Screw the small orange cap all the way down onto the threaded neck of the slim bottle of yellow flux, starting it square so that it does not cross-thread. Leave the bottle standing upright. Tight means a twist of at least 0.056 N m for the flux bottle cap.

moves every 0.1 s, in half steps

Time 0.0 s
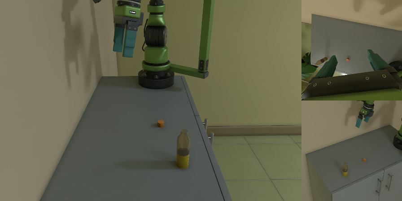C527 R477548420484597483461509591094e503474503

R500500500500500500460
R508512497503496499460
R523528494504490497460
R539548488506484496500
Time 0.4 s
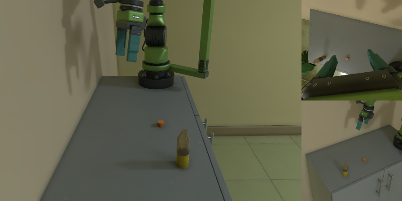C527 R481552419486598485456508590085e503474501

R554566482506480496460
R559576480509478495466
R558578482509478495500
R556578481507478495500
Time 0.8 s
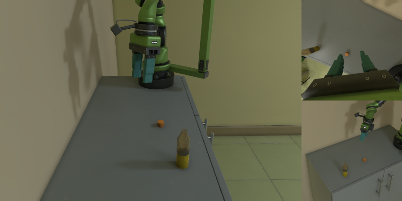C527 R493569414491599489442503581045e502475491

R555580483507478495500
R550582484509478495500
R547584485510478494500
R537576489508480493500
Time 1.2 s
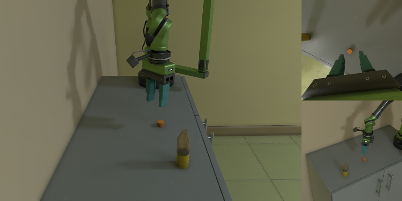C527 R504587411497600496429501571044e502480476

R523564494507478495500
R512546499506480496500
R504526500504486495500
R501512498502492496500
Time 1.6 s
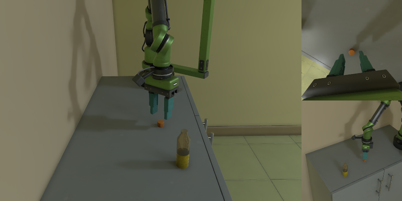C527 R506596411500600500421500561044e500484467

R500506500
hold
hold
hold
R500498500502500501500
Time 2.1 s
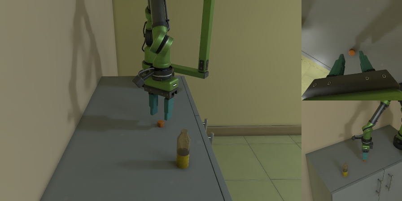C527 R506596411500600500421500561044e500485466

hold
hold
R500504500
R500516500
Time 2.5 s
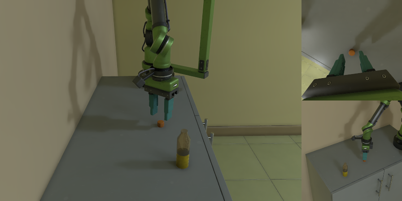C527 R506597411500600500421500561044e500485466

R499526502
R499532502
R500532500
R502526501
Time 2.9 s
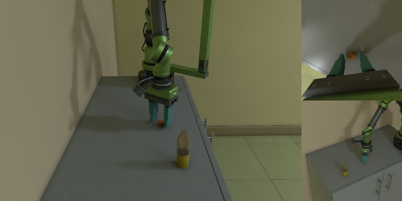C527 R506604411500600500421500561044e500487462

R500516500
R500508500
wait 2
R500500500500500500460
R500500500500500500460
R500500500500500500460
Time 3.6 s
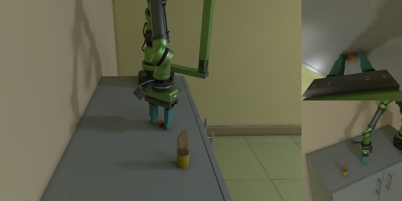C527 R506605411500600500421500561044e500488460

hold
hold
R500500500500500500469
hold
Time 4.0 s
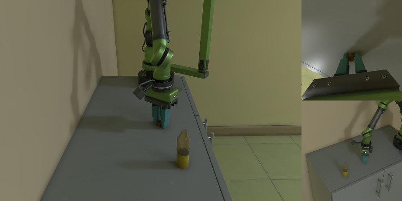C527 R506605411500600500421500561020e500488460

hold
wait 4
R500474496
R503446490
R508426470
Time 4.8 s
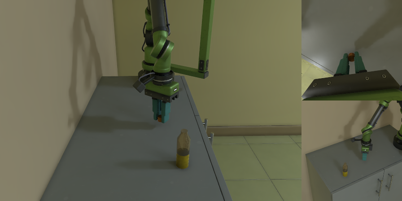C527 R507597409500600500421500561020e500486464

R513416451
R517418433e514500498
R520428423
R523442413
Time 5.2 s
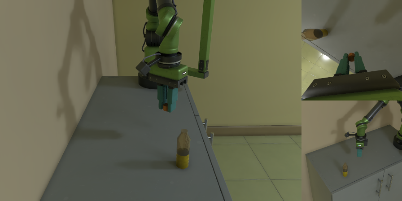C527 R511580394500600501421500561020e502486463

R523452407
R528464402
R526474401
R522486415
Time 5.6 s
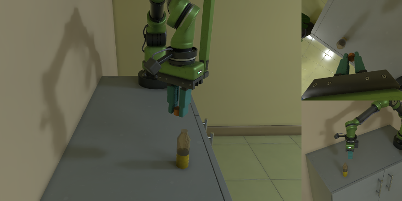C527 R516573373500600501420499561020e505498449

R517496433
R511502454
R506504474
R502502487
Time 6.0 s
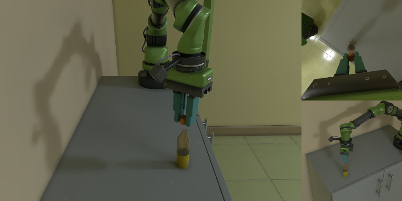C527 R518573364500600501420500561020e507508441

hold
hold
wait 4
R500510500
R502520501
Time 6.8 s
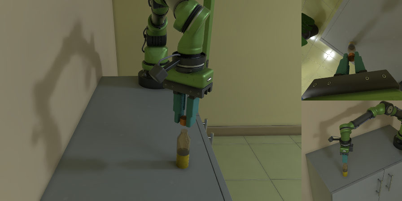C527 R518574364500600500420500561020e507509441

R502524501
R500520500
R500516500
R499512502
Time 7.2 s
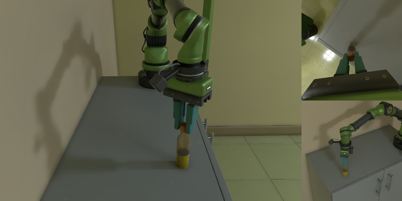C527 R519578364500600500421500561020e507509440

R499514502
R499518502
hold
hold
R498520504502528501500
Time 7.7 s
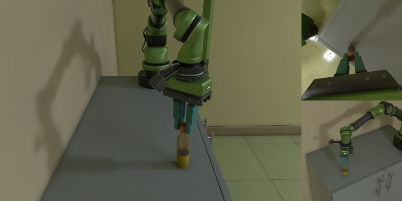C527 R519578364500600500421500561020e507509440

R498520504502560501500
R498520504502584501500
R498520504502598501500
R498520504504604502500
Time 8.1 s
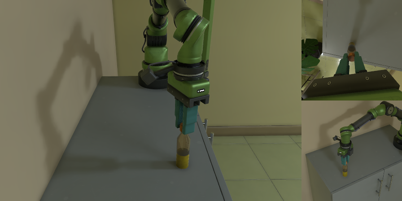C527 R519578364500600499467501594020e509508441

R498520504504606502500
R500520504502606501500
R498520504502604501500
R499520506502604501500
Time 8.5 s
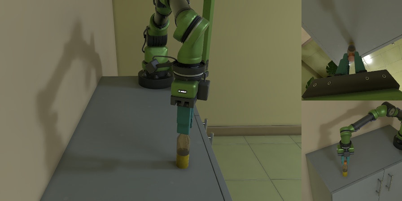C527 R519578364500600500543500590020e512509441

R499520506502606501500e525508499
R500520504504606502500
R500520504504606500500
R499520506503606499500
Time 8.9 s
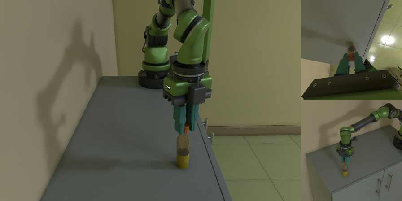C527 R519578364500600500594500533020e517509441

R499520506502606501500
R500520504504606502500
R500522504504604500500
R500520504503604499500
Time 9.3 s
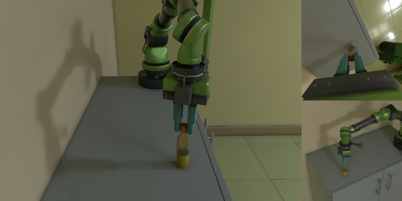C527 R518579364500600500590500457020e520510441

R501520507502606501500
R502520505504606502500
R502522505504606500500e504508495
R502520505503606499500e499504497
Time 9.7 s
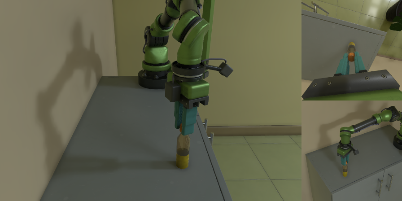C527 R518579364500600500533500406020e522511441

R502520505502606501500e501504498
R502522505502604501500e502506496
R502522505503604499500e504506497
R502522505503606499500e502506496
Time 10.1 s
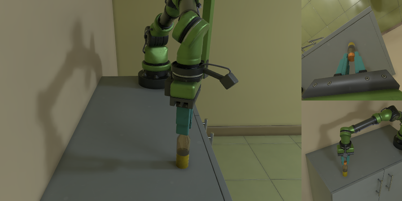C527 R518579364500600500457500410020e522511441

R503522504502606501500e502506496
R503522504502606501500e502506496
R503522504502604501500e502506496
R501522503502604501500e504508495
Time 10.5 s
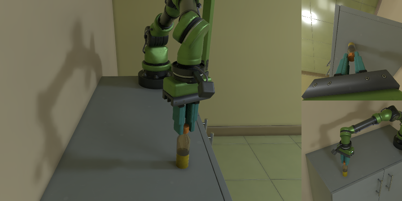C527 R518579364500600500406500467020e522511441

R501522503503602499500
R501522503502584501500
R501520503502560501500
R501520503502534501500
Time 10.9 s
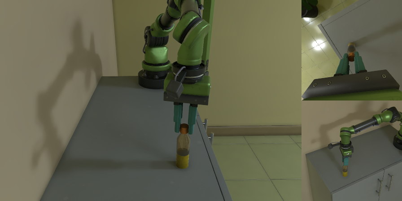C527 R518579364500600500404500528020e524512441

hold
hold
R499512502500500500500
R500504500500500500512
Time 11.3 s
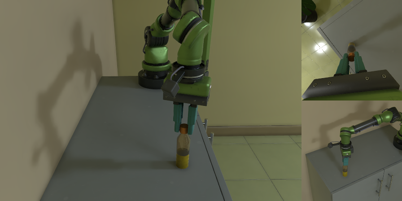C527 R518579364500600500406500533020e524512441

hold
hold
hold
hold
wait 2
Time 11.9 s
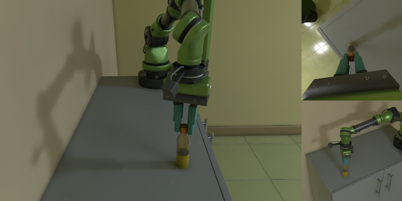C527 R518579364500600500406500533021e524512441

hold
R503498499500492500500
R503498499500454500500
R500498500500414500500
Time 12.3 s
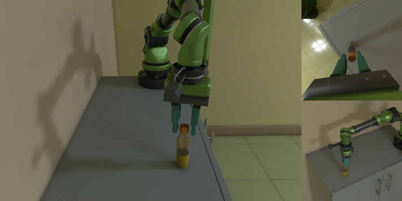C527 R519580364500600500402500519032e524512441

R497498501500394500500
R500498500500390500500
R500498500500390500500
R500500500500392500500
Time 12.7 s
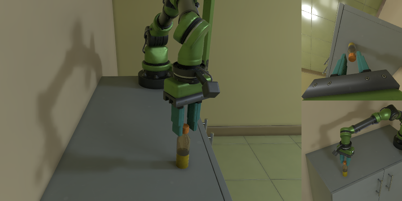C527 R519579364500600500419500441032e520510441

R500500500500392500500
R501500498500390500500
R500500500502390501500
R500500500502390501500
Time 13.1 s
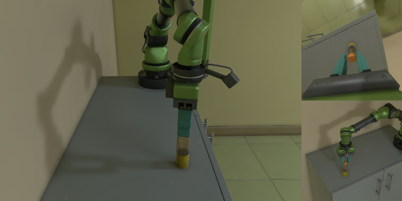C527 R519579364500600500488500401032e516509441

R500500500501390498500
R498500499500390500500
R500500500500392500500
R502500501500392500500
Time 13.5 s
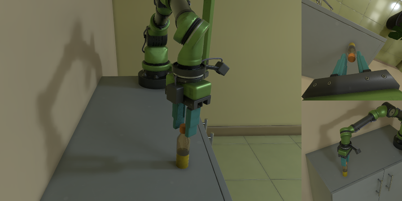C527 R519579364500600500558500418032e512509441

R500500500500390500500
R500500500502390501500
R500500500502390501500
R502500501500390500500
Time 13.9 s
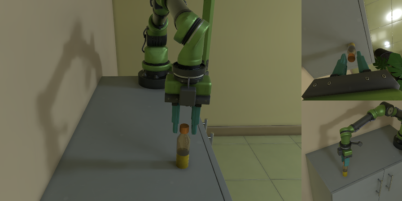C527 R519579364500600500600500498032e509509440

R500500500500392500500
R500500500500392500500
R500500500500390500500
R500500500500390500500
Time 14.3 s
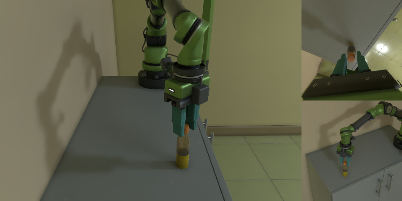C527 R519579364500600500569500572032e505509440

R500500500502390501500
R500500500502394501500
R498500499500410500500
R500502500500430500500
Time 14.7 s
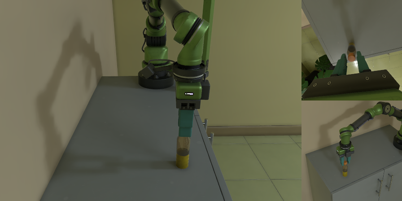C527 R519579364500600500500500600032e503510439

R500502500500460500500
R500500500
hold
R500500500500502500468
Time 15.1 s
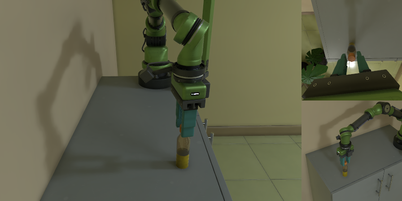C527 R519579364500600500482500598032e502510439

hold
hold
hold
hold
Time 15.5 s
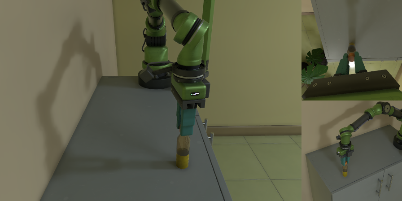C527 R518579364500600500483500598020e502510439

hold
hold
R501510503
R502518505503502499500
R502526505503512499500
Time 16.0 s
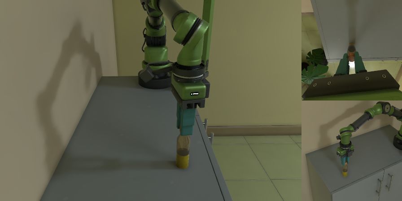C527 R518579364500600500485500599020e502510439

R501532507504530500500
R503534508504564500500
R503534508504594500500
R503534508504608500500
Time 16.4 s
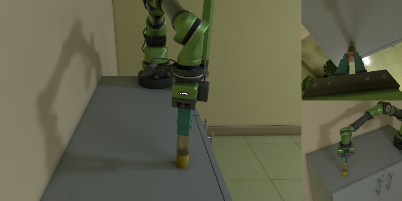C527 R519579364500600499537501593020e504510440

R503534508504610500500
R503534508504610500500
R503534508504610500500
R503534508504612500500
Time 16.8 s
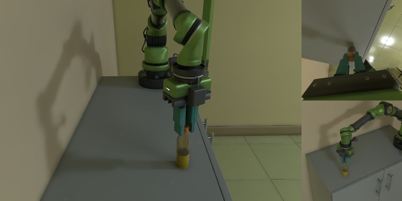C527 R518580364500600499594500535020e507509440

R503534508504612500500
R503534508504610500500
R503534508504610500500
R503534508504612500500
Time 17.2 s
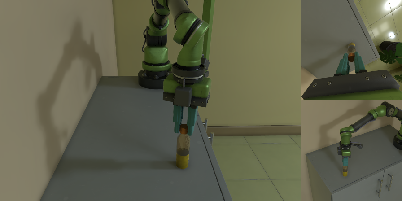C527 R518580364500600500589500455020e511509441

R503534508504612500500
R503534508504610500500
R503534508504610500500
R505534509504610500500
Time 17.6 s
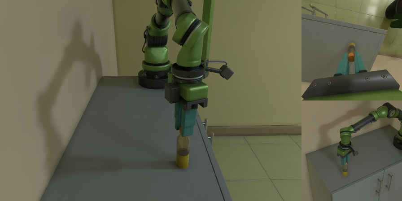C527 R518580364500600500527500404020e514509441

R505534509504612500500
R505534507504612500500
R504534506504610500500
R504534506504610500500
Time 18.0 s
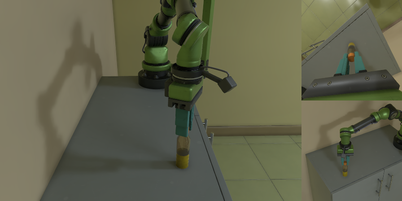C527 R518580364500600500447500415020e518510441

R504534506504612502500
R504534506504612502500
R504534506503606499500
R504534506503582499500
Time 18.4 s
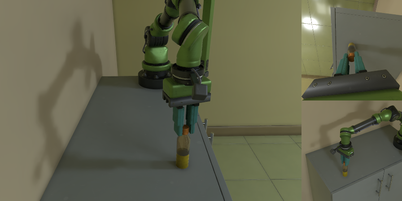C527 R518580364501600500403500477020e522511441

R504534506504554500500
R504534506504528500500
hold
hold
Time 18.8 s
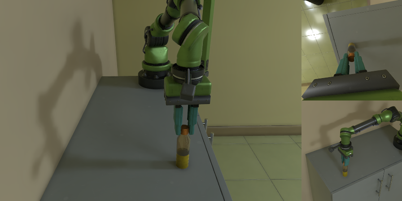C527 R518580364500600500400500495020e523512441

R504536506504514500500
R504536506504528500500
R504536506504536500500
R504536506504538500500
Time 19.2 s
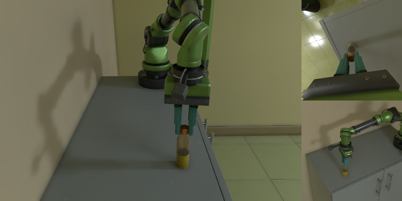C527 R518580364500600500401500515020e524512441

R504536506504526500500
hold
hold
R504536506504510500500
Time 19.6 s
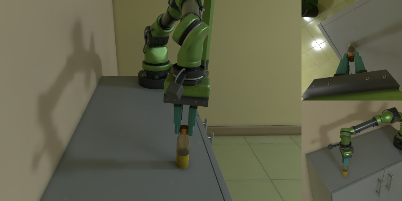C527 R518580364500600500403500524020e525513441

R504536506503520499500
R504536506503524499500
R504536506504522500500
R504536506504514500500
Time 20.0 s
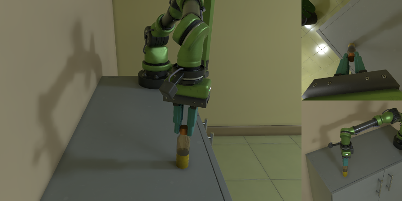C527 R519580364500600500407500538020e526513441

hold
hold
R501520503503502499500
R500508500503502499512
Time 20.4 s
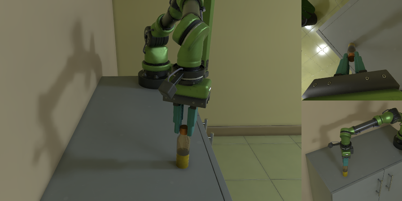C527 R519580364500600500408500539020e526513441

R500504500500502500500
hold
hold
R500500500500492500500
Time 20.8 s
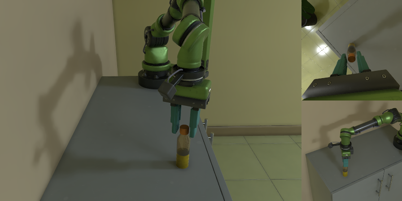C527 R519581364500600500408500539032e526513441

R500500500500454500500
R500498500500418500500
R500496500500416500500
R501498498500432500500
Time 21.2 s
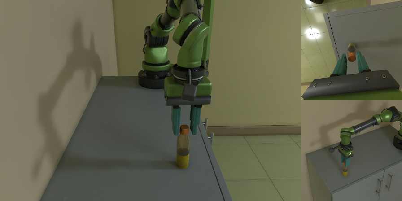C527 R519580364500600500401500487032e523512441

R498500499500462500500
R500500500500488500500
hold
R500500500500500500468
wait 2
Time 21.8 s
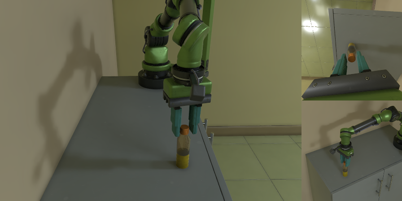C527 R518580364500600500403500476032e522511441

hold
hold
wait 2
R501508503502500501500
R503518504503502499500
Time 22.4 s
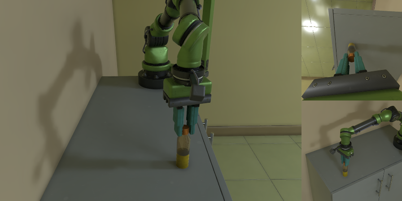C527 R518580364500600500403500476020e522511441

R502526505503514499500
R504532506504528500500
R503534508504536500500
R502534505504538500500
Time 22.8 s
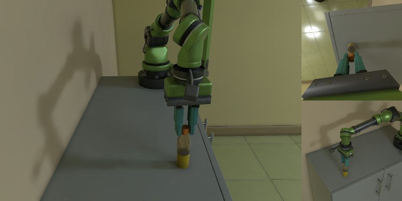C527 R519580364500600500400500492020e523512441

R501534507504526500500
hold
hold
R500524504
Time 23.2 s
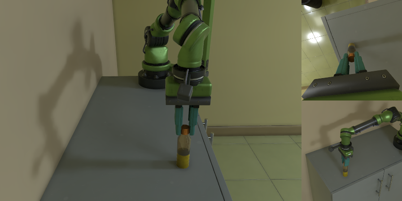C527 R519580364500600500400500502020e524512441

R499516502502502501500
R497510501500502500500
R498506499500502500516
R498504499
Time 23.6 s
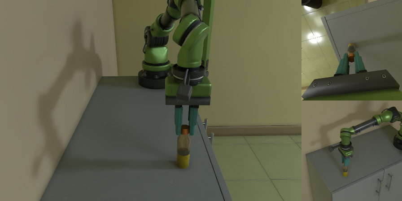C527 R519580364500600500400500503020e524512441

hold
hold
hold
hold
hold
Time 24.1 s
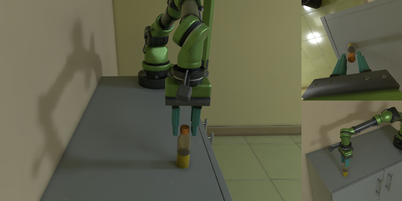C527 R519581364500600500400500504036e524512441

hold
R500498500500500500514
R500482500
R500462500
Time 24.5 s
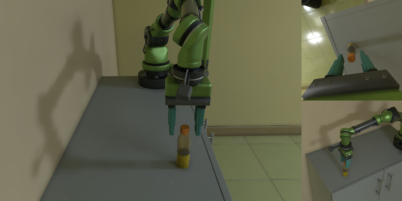C527 R519579364500600500400500504050e524512441

R500438500
R500422500
R500422500
R500438500
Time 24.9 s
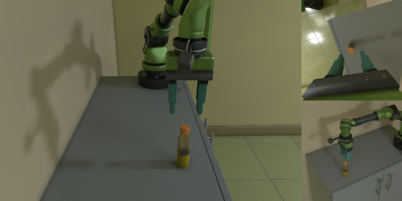C527 R519564364500600500400500504050e522510442

R500466500
R500490500
R500500500
hold
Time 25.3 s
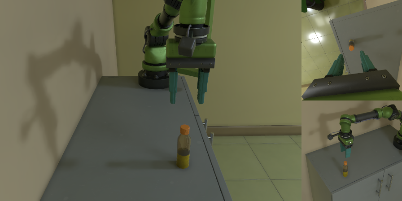C527 R519560364500600500400500504050e521510442

hold
hold
hold
hold
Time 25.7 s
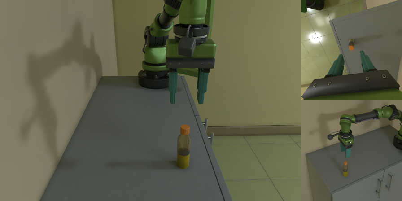C527 R519560364500600500400500504050e520510442

hold
hold
hold
hold
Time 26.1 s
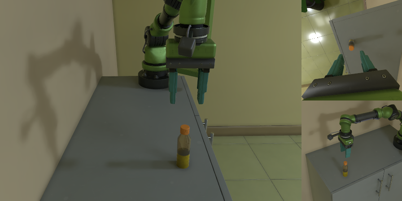C527 R519560364500600500400500504050e521510442

done
